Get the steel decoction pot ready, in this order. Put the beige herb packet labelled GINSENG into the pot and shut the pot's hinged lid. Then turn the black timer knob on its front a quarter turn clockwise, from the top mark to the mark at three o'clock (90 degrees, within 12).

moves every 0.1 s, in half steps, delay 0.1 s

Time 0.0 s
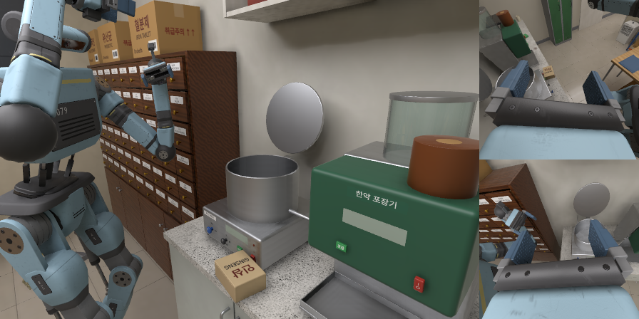C518 R420459466564524573575499434094e403524369 L419504531526523406406529481094e404593582

hold
R506514498499500503500
R514536492498502505500
R528564483497502508500
R538590477493502509500
R545606472492504512500
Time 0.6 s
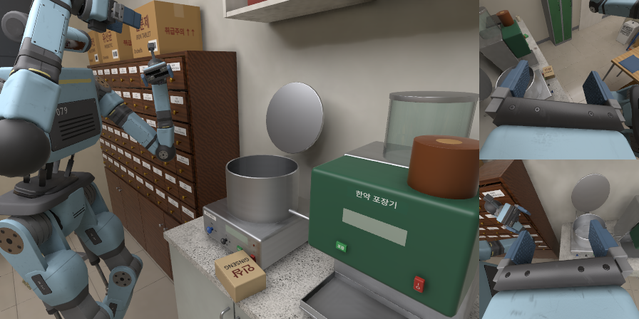C518 R424470464564528572574501433094e400530366 L419504532526523406406530481094e404593582

R546610469492504512500
R544608470494504511500
R543608473494504511500
R544608470494504511500
R546608469494506511500
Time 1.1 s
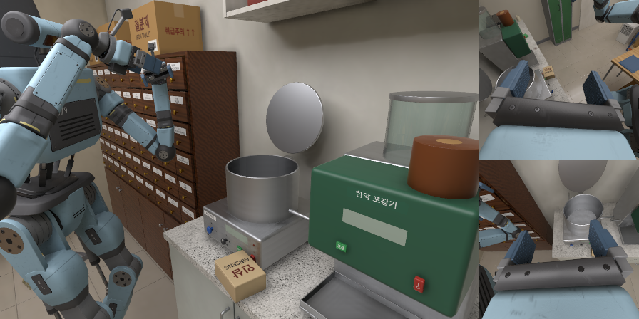C518 R437500456563540567572504430094e385549358 L419504531526523406406530481094e404593582

R546608469494506511500
R546608469492504512500
R547608471492504512500
R547606471493506509500
R547608471493506509500
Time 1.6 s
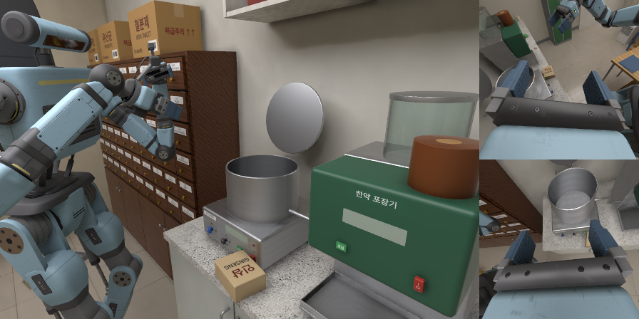C518 R450530448561550561568507427094e371561354 L419504531526523406406530481094e404593582

R547608471494506511500
R547606473494506511500
R547606473493506509500
R546608474491508510500
R546608474491508510500
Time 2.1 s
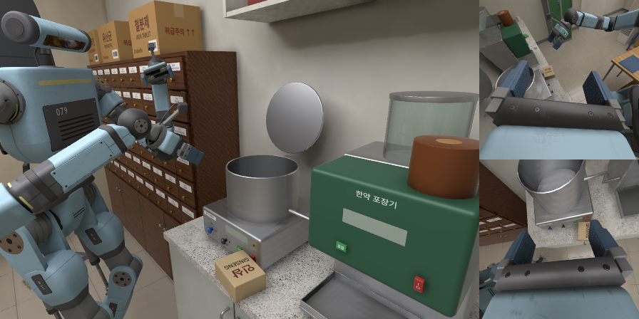C518 R463560440559560554563508423094e365569355 L419504531526523406406530481094e404593582

R546608476492508512500
R548608475492508512500
R547608477491508510500
R548608479491508510500
R546608480490510513500
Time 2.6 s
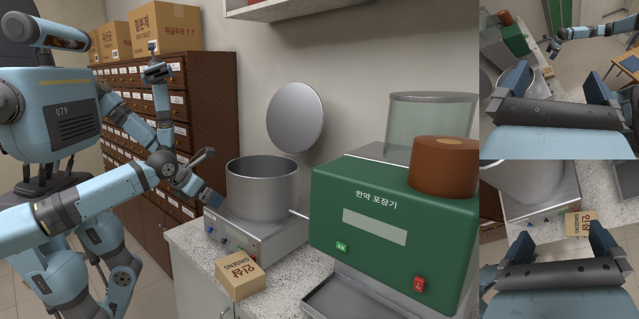C518 R476591434555570545557508418094e366576360 L419504531526523406406530481094e404593582

R544608481488510513500
R543608483486512514500
R539610485484514515500
R530594488482514514500
R517566493483512511500
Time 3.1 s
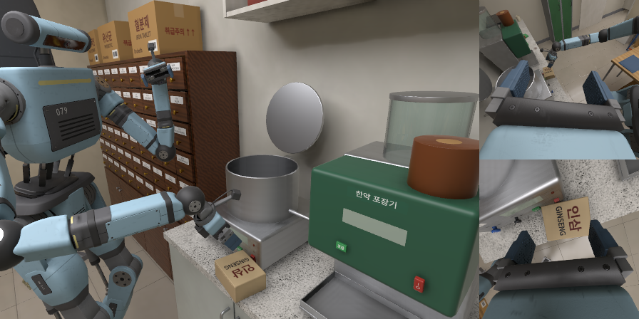C518 R487621429549582530547504412094e374582371 L420504531526523406406530481094e404593582

R507538497490508508500
R502516499495504504500
R499504498
hold
hold
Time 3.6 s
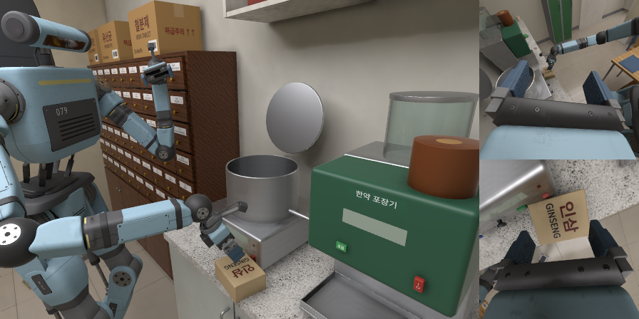C518 R489629428546586521542500409094e377583376 L419504531526523406406530481094e404593582

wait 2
R505522502
R510546505
R514562509499500503500
R517568511
R514562508
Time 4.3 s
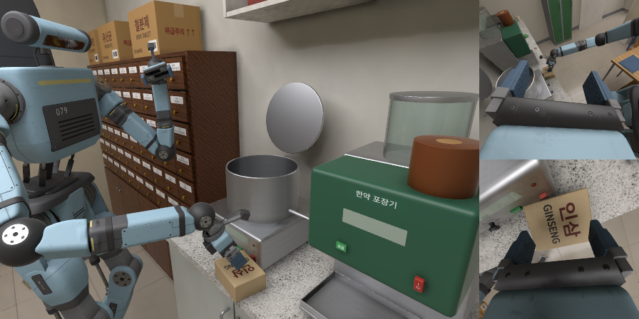C518 R491637429546586521542500409094e379586380 L419504531526523406406530481094e404593582

R508552505
R505544502
R503542501
R503540501499500503500
R502538499
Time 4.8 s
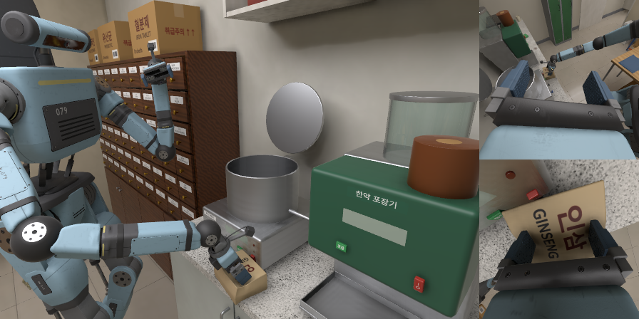C518 R494651431545587521542500409094e381589387 L419504531526523406406530481094e404593582

R500530500
R498524501500500500490
R497522499501500502490
R499522496499500503490
hold
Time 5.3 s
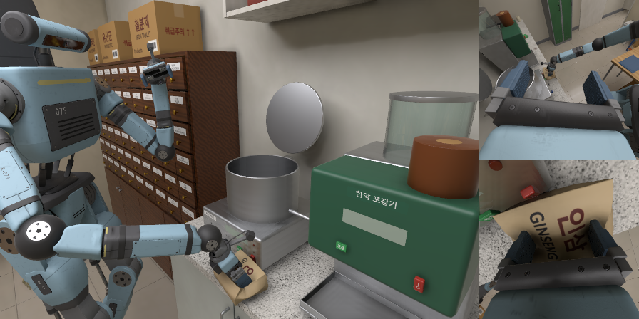C518 R494654431545587521542500409094e382589389 L419504532526523406406530481094e404593582

R497520499501500502490
R497522499501500502490
R497522497499500503490
R497522497499500503490
R497522497499500503490
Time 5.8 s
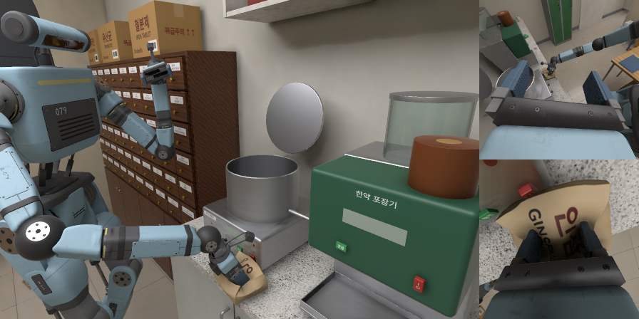C518 R493655430546586521542500409066e381590389 L419504532526523406406530481094e404593582

R497522499499500503490
R497524497499500503490
R497524497499500503490
R497522497499500503490
R494506496499500503490
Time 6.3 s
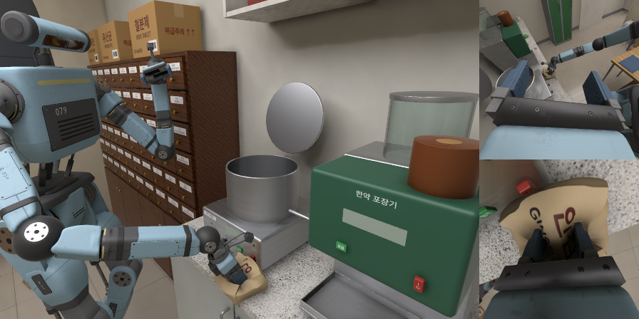C518 R493655430546586521542500409050e381590388 L419504532526523406406530481094e404593582

R490490491500500504490
R488472485499500503490
R485454484501500502490
R482438486
R482428486500500500500
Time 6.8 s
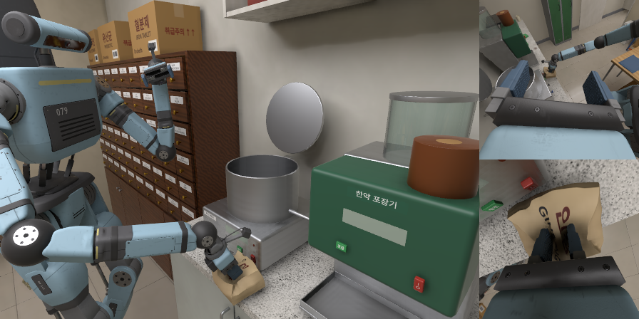C518 R490649428545587521542500409028e378588382 L420504531526523406406529481094e405593582

R487432488
R493452492
R497478499
hold
hold
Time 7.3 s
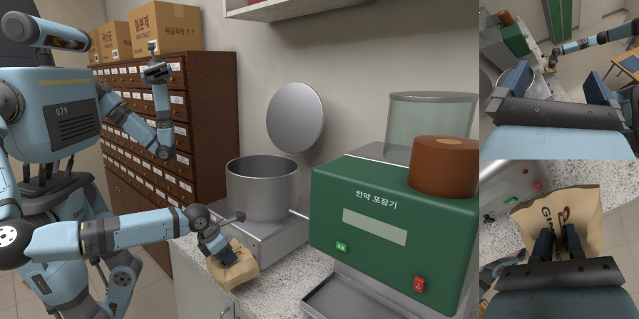C518 R487635425545587521542500409028e375584375 L420504531526523406406530481094e404593582

R500474500
R498444501500498500500
R499414503498496501500
R500394506499496503500
R504380509499496503500
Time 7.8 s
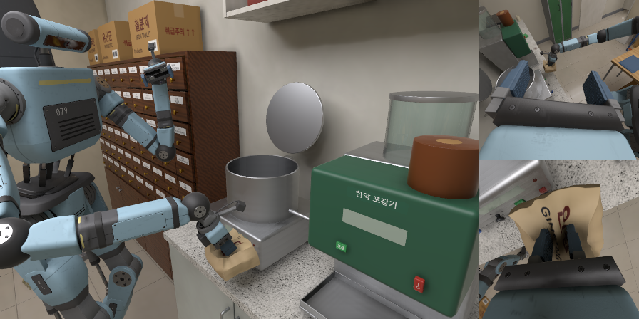C518 R487624426544587521543500410027e376581372 L420504531526523406406529481094e404593582

R504380516499496503500
R507382523499494503500
R510384531499494503500
R515390544499494503500
R522398556499492503500
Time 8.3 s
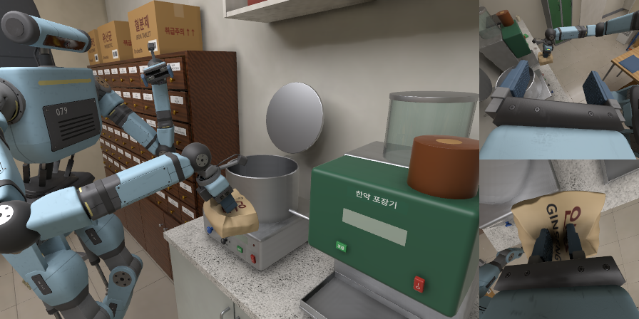C518 R489591431541589522547500412027e385569370 L420504531526523406406530481094e404593582

R528408571499492503500
R535422583499492503500
R540440596497492503500
R544456603497492503500e566472586
R546472607499492503500
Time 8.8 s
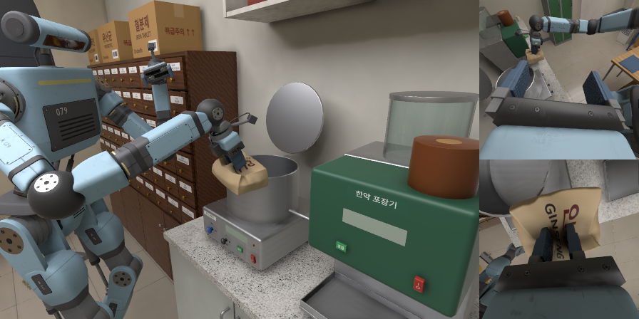C518 R497568451537590523554500416027e404559385 L419504531526523406406530481094e404593582

R547486609498494501500
R549498610498494501500
R550510607499492503500
R550524605499492503500
R547542600498492501500
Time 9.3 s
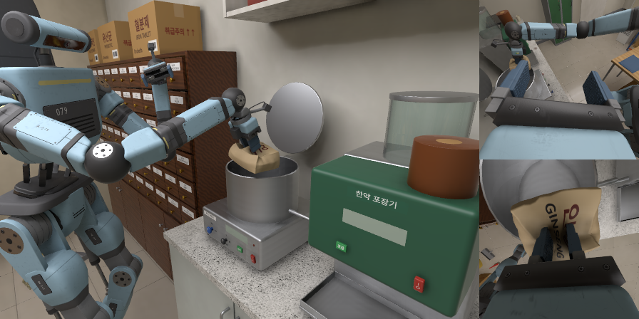C518 R510565481532592524560500420027e418550412 L420504531526523406406530481094e404593582

R537566578498492501500
R525588553498492501500
R513602523e493532548
R503606503500498500500
R500604496
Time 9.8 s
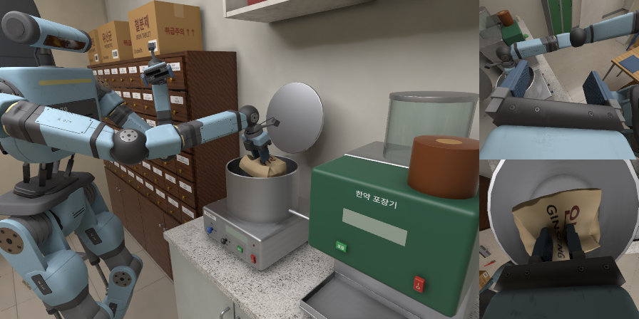C518 R519584500528593524565500424027e421550436 L420504532526523406406529481094e404593582

R501592497
R498578501
R498566501
R499556498
R499542498500500500540
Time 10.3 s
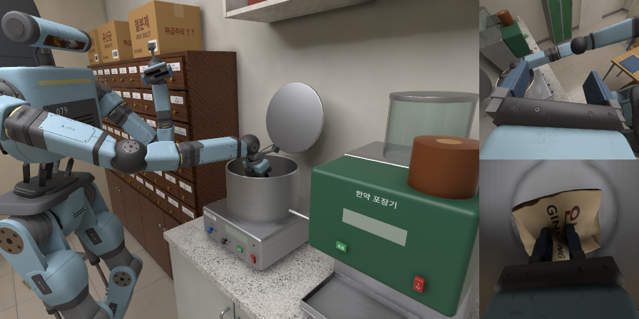C518 R519609500528593525566500425027e418558441 L420504531526523406406529481094e404593582

R499524498500500500540
R500508500499500498540
R500502500500500500540
R499500498500500500528
hold
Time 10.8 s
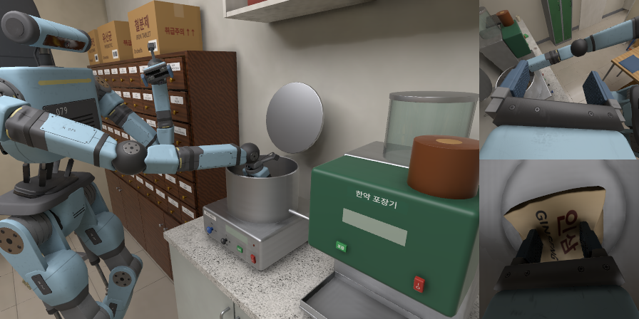C518 R518615500528593525566500425074e417559443 L419504531526523406406530481094e404593582

hold
hold
hold
R500476500
R500450500
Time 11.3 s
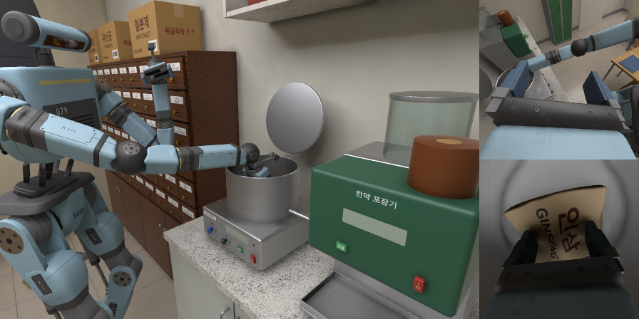C518 R518615500528593524566500425082e417559443 L419504531526523406406530481094e404593582

R502422499
R500404500e511476479
R500390500
R498390501
R493394488
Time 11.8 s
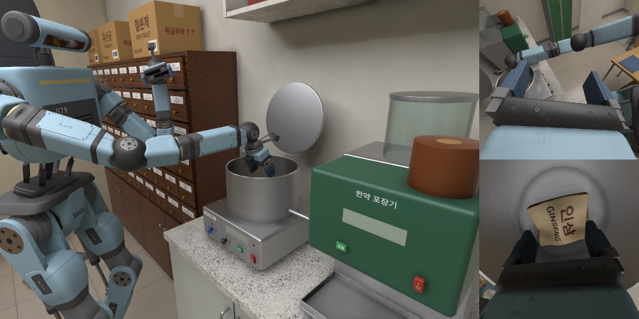C518 R518593500529593525566500425082e420553437 L419504531526523406406530481094e404593582

R486406469
R472440438
R459478411e479532403
R454504398
R451514397501500502500
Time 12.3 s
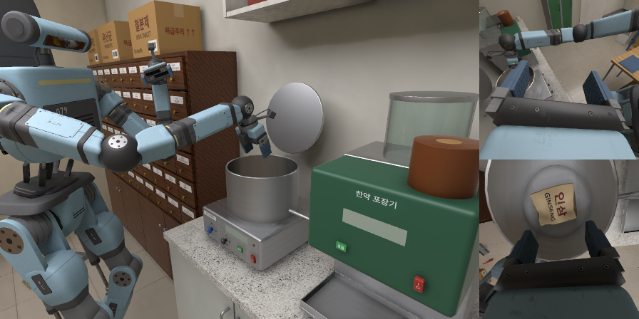C518 R512572487529593524566499425082e419551419 L419504532526523406406530481094e404593582

R453516400
R455516406
R462512425
R475506446
R487502473
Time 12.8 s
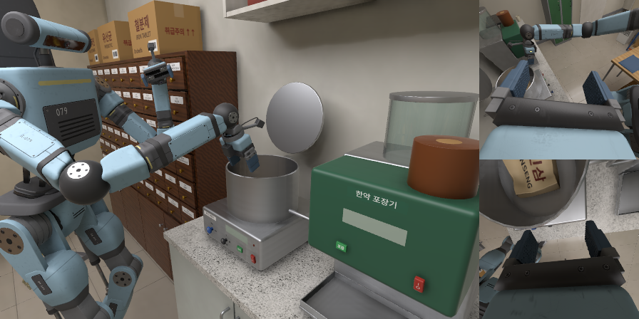C518 R500575462529593524566500425082e409559394 L419504531526523406406530481094e405593582

hold
R500502500
hold
L504500499
L522502502494494500500
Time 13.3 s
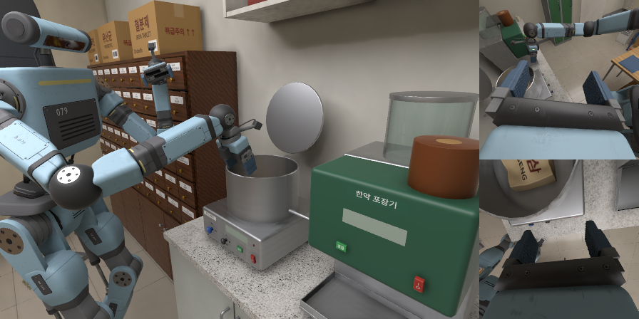C518 R499575458528593524566500425082e407559391 L420504531526523406406529481094e405593582

L547504505486488501493
L579506504479484502500
L603508499477480501495e465528464
L614510494478476500500
L615510492480476499496
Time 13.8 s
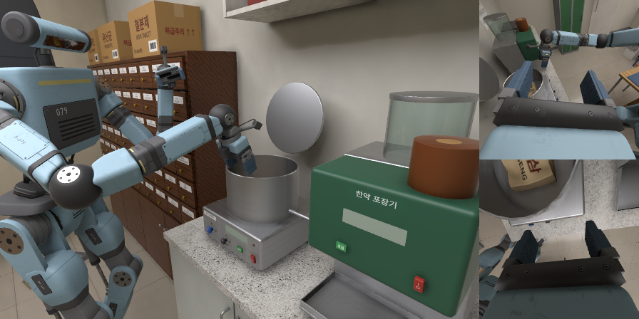C518 R499575458528593524566500425082e407559391 L436505532537510408409525466083e398599578

L616510494483478500500
L616510496486478501496
L617510497487478501500
L617510497488478502496
L617512504491478504500
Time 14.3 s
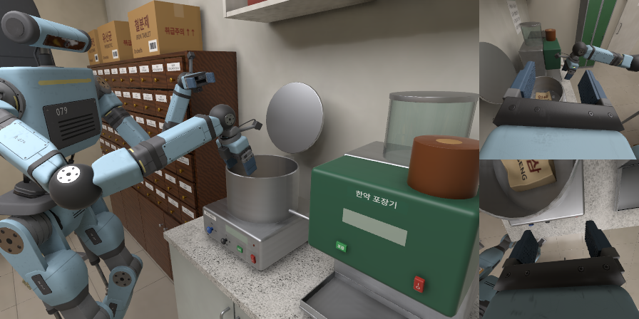C518 R499575458528593524566500425082e407559391 L468508531555496417418518445075e397599569

L616514511493476503495
L615516520495474504500
L612518527498474507494
L608522540501472513500
L602526553504470516500
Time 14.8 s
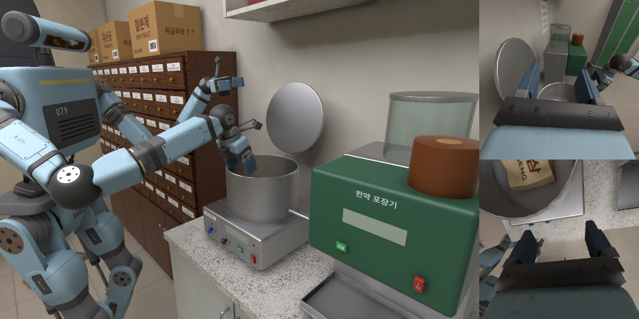C518 R499575458528593524566500425082e407559391 L500513535572495431432511428060e404593564

L588530567509468522500
L575534576512466530500
L555534569514470535500
L538528554513474538500e530462484
L522520530510482532500e524462456
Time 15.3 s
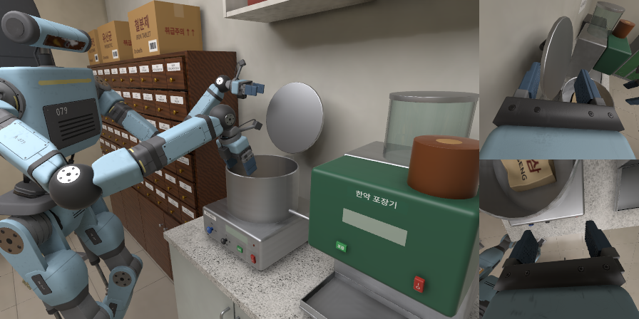C518 R499575458528593524566500425082e407559391 L522522552587519454453505412060e412585567

Re500506504 L514512508509490524500e517468455
L506506500505494513500e511480472
hold
L501500504501498502500
hold
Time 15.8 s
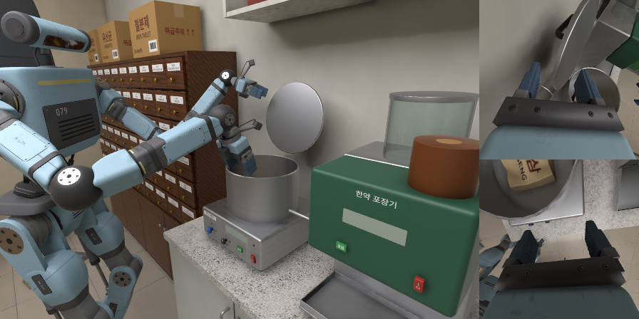C518 R499575458528593525566500425082e407560391 L526525555586538465461502408060e416578559

hold
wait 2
L500500500
hold
hold
R496510501503496492497 L518508491
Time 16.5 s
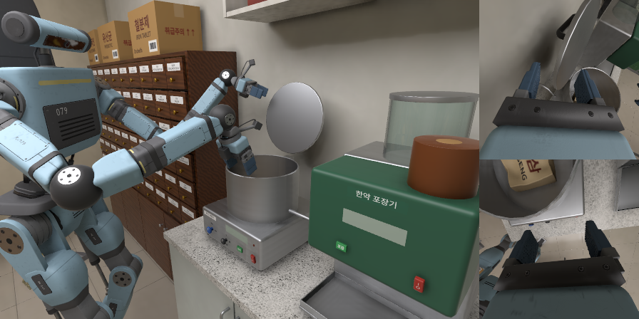C518 R499575458528593524566500425082e407560391 L526525556586538465461502408060e416578559

R493524505509490484500 L537516484
R489544504514482475500 L547520477
R485556506517476467492 L546520476501502497494
R481570505518474463500 L523514472506508493500
R477578507516474459494 L493504466511514489483
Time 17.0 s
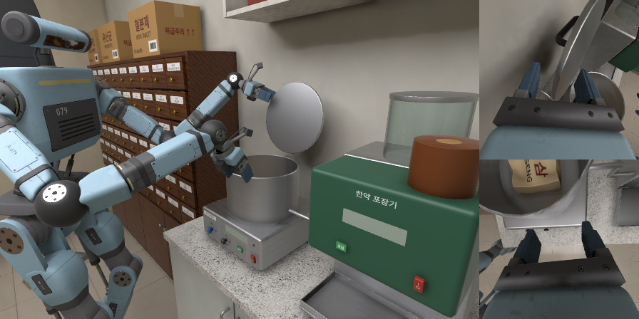C518 R496584459540584537574494433071e398569386 L535529551586538465461503408060e418575558

R471588507514474460500 L461500455519524484500
R465594505511476461494 L438500445529532480500e474540516
R458598503508480465500 L430508437533536481500
R456598502507486467494 L432516436536536482500
R452598504503490469500 L432530436539534485500
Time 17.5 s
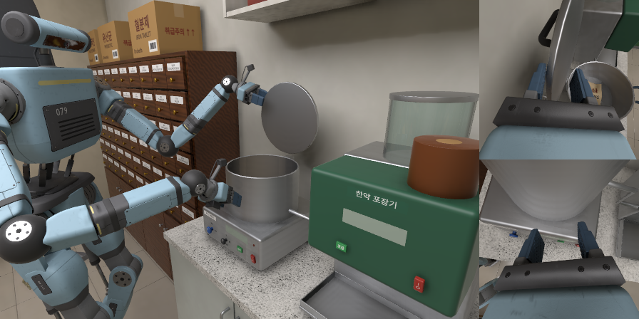C518 R488608461556560557582472450059e378585379 L525530538581534452443528423043e413582560

R446594506500496472497 L430540435542530486500
R443592507499504475500 L430554435543528490500
R443590509498510477500 L436564439546526493500e472532528
R456582513496522480500e398592580 L440576446547522494500e474530532
R469574514498532484500e384608633 L447584452547518494500e472528528
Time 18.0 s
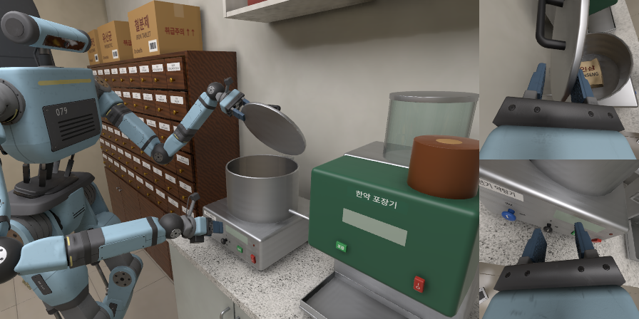C518 R473635462569544558572452450050e359599381 L506543520571546447431560460044e405592566

R487552511499532492500e406586644 L454592460548514496497e473524525
R505528507499526498500e442554628 L462594468546510497500e477520524
R511512502500516500500 L470592477544506498500e481518522
L477582485540502499500e486514518
R502500499 L483562494532500498500e487510516
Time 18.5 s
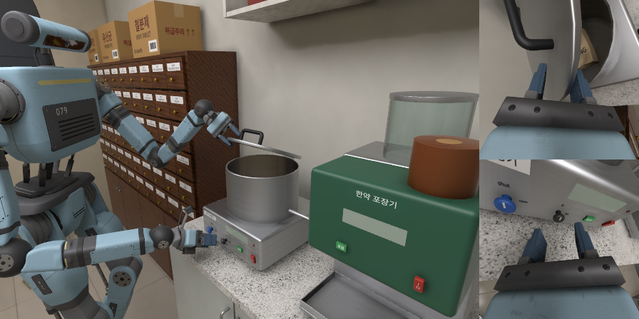C518 R470647464584538539555446436050e338617410 L493567509567564463430572498041e398599572

R499498498 L485540499522498496500e490508513
L490518502
L496504501
L501498502500500500500
hold
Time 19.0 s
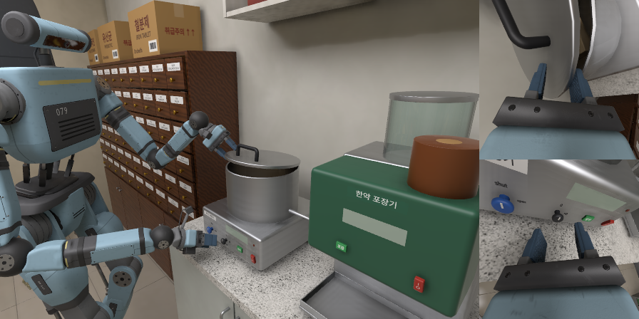C518 R470646464584538539554446436050e338618411 L490578508569568475432572510042e396601575

L500498500
L498502501503500497500
L496506501504500494500
L496506500504500494500
L496504500503500497500
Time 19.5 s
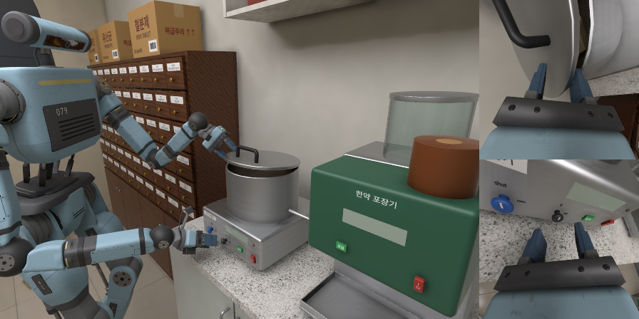C518 R470646464584538539555446436050e338618411 L489579508570567477433573512041e395602576

L496504500503500497500
L498504501503500497500
L498504501501500497500
L498504501501500497500
L498504501503500497500
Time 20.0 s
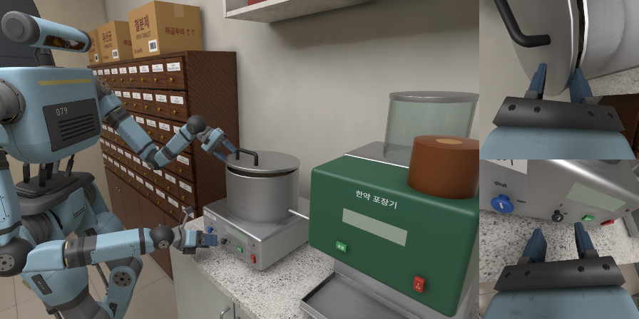C518 R470646464584538539555446436050e338618411 L489581508572566479436575514041e393603577

L498504501
L498504501501500497500
L500504500503500497500
L498504501503500497500
L498502501
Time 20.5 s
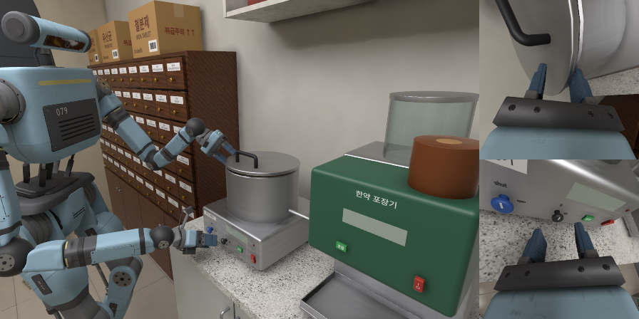C518 R470646464584538539555446436050e338618411 L488582508574564480438576516042e392603578

L497502499501500497500
L496504500502500495500
L492504501504500494500
L490504502505500496500
L494506500
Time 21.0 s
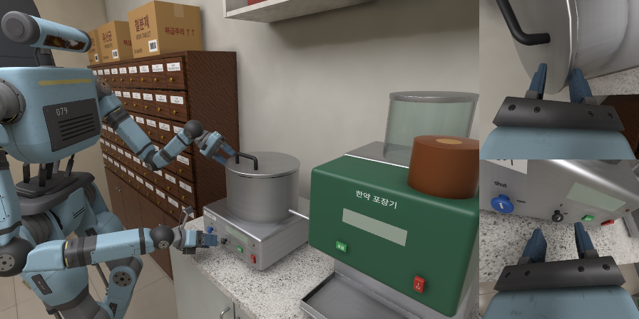C518 R470646464584538539555446436050e338618411 L487583509576562482441578518041e391604579

hold
hold
hold
R513506506500500500496e510502520 L484486504
R527512513e520504535 L467470509499500498510
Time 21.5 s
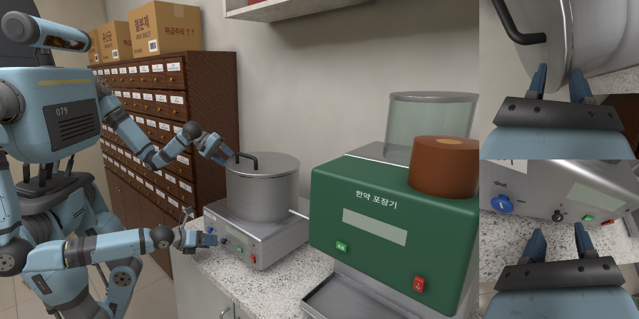C518 R470646464584538539555446436050e338618411 L486584509577562483441578519041e390605579

R533514517e526502539 L453458512
R532514516498502501500e527500537 L445452513500498500527
R531514514e530498527 L443446514
R528512513e530496516 L443446514501500502511
R516508509e518498508 L452454510
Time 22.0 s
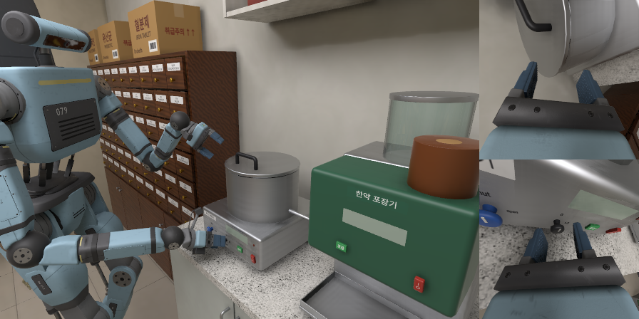C518 R478650468584539538554446436046e345618420 L473572512577561483442579519069e388606581

Re505500502 L464466507
L480482504
L493494503
hold
hold
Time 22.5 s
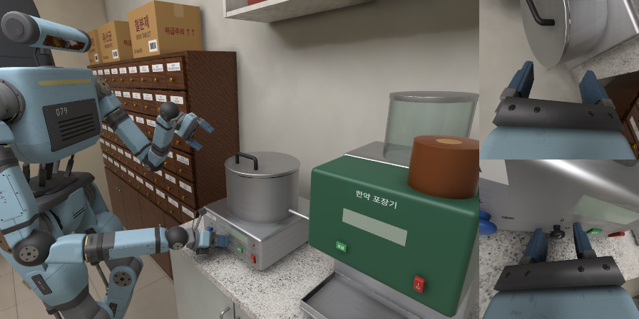C518 R480651469584539538554446436046e348618421 L465564514577562483441579519080e389606580

R500500500500500500467
hold
hold
hold
hold
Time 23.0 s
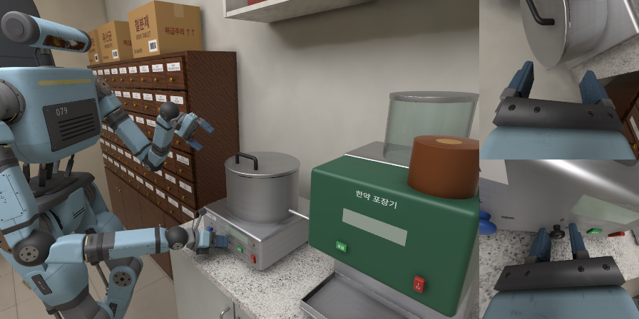C518 R480651469584539538554446436025e347618421 L465565514577562483441579519080e389606581

hold
hold
R501498497508500505500
R501500497518500512500
R501500497528500521500
R500500500536500531500e520490479 L499500498
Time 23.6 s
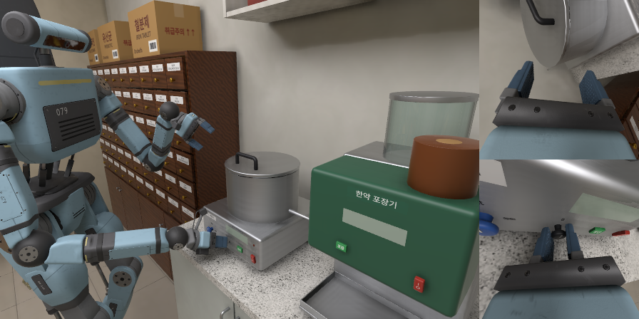C518 R480652470582540541557452433024e348617419 L465565514577562483441579519080e389606580

R500500500539500534500
R500500500539500534500
R499500498541500533500
R500498500542500535500
R499498498542500535500
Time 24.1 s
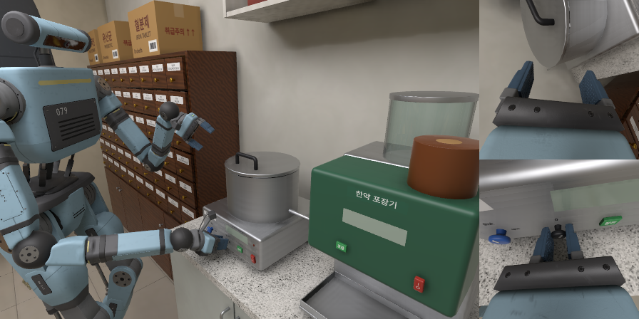C518 R479652470569546557565497424024e354614414 L465565514577562483441579519080e388606580

R500498500541500533500
R499498498541500533500
R499498498542500535500
R499498498542500535500
R499498498541500533500e518496519
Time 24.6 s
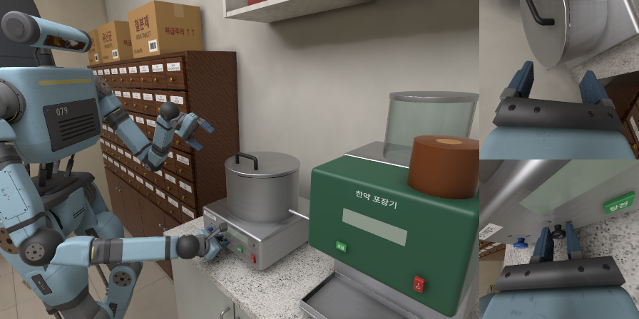C518 R479651471554541574557546432024e358613415 L465565514577562483441579519080e388606580

R499498498539500534500
R499498498538500532500
R499498498532500526500
R499498498522500519500
R499498498513500510500
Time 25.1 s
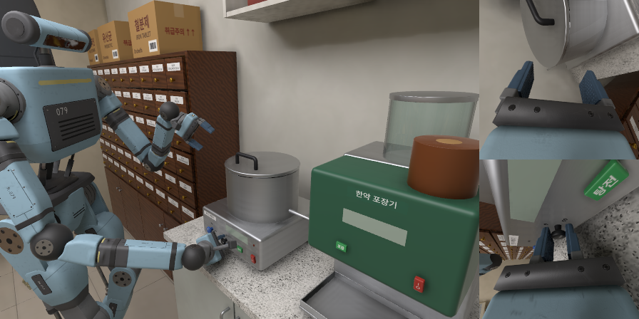C518 R479651471544527586538581455024e363612419 L465565514577562483441579519080e388606580

hold
hold
R501498497501500502522
hold
hold
hold
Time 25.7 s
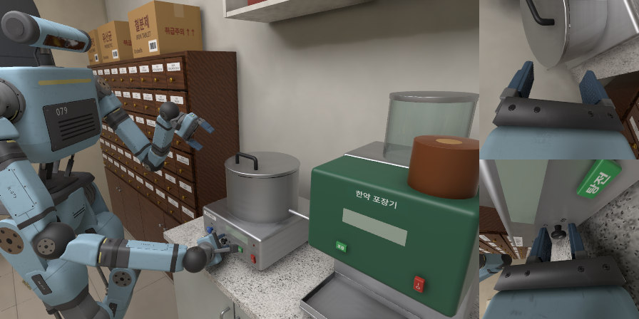C518 R479651471542525587534585459043e364611420 L465565514577562483441579519080e388606580

R495498493
R487492477
R479484457500500500505
R468472435e457508457
R462464425500500500530
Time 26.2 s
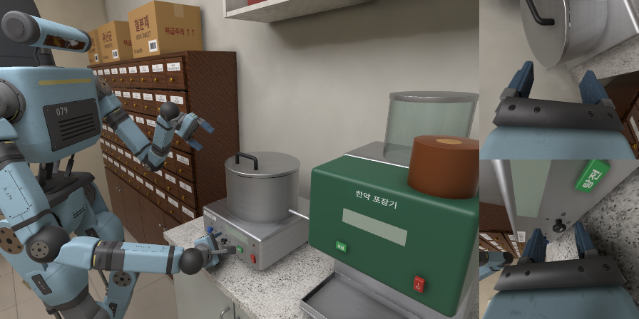C518 R476649466542525587534585459051e360612415 L465565514577562483441579519080e388606580

R461460421
R464462430502500499523
R473472448
R485484467
R495494487
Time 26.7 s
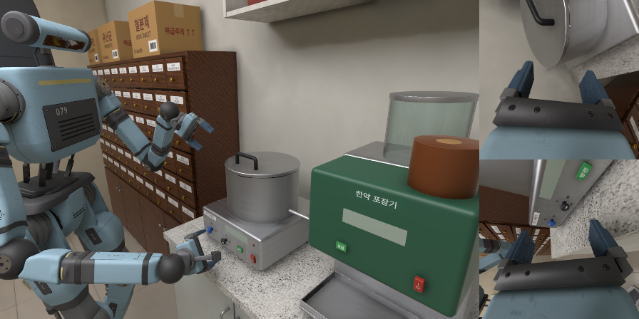C518 R467639446543525587534585459094e348612401 L465565513577562483441579519080e388606580

R499498498
hold
hold
hold
hold
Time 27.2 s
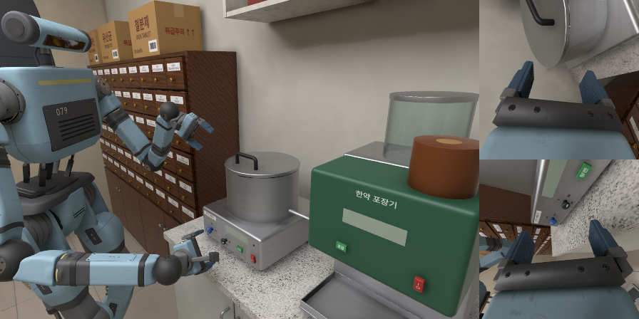C518 R466638445543524587534585460094e347612400 L465565513577562483441579519080e388606580

hold
hold
hold
hold
hold
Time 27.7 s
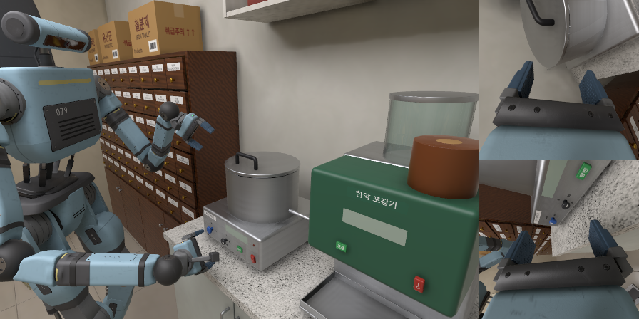C518 R466638445543524587534585460094e347612400 L465565513577562483441579519080e388606580

done
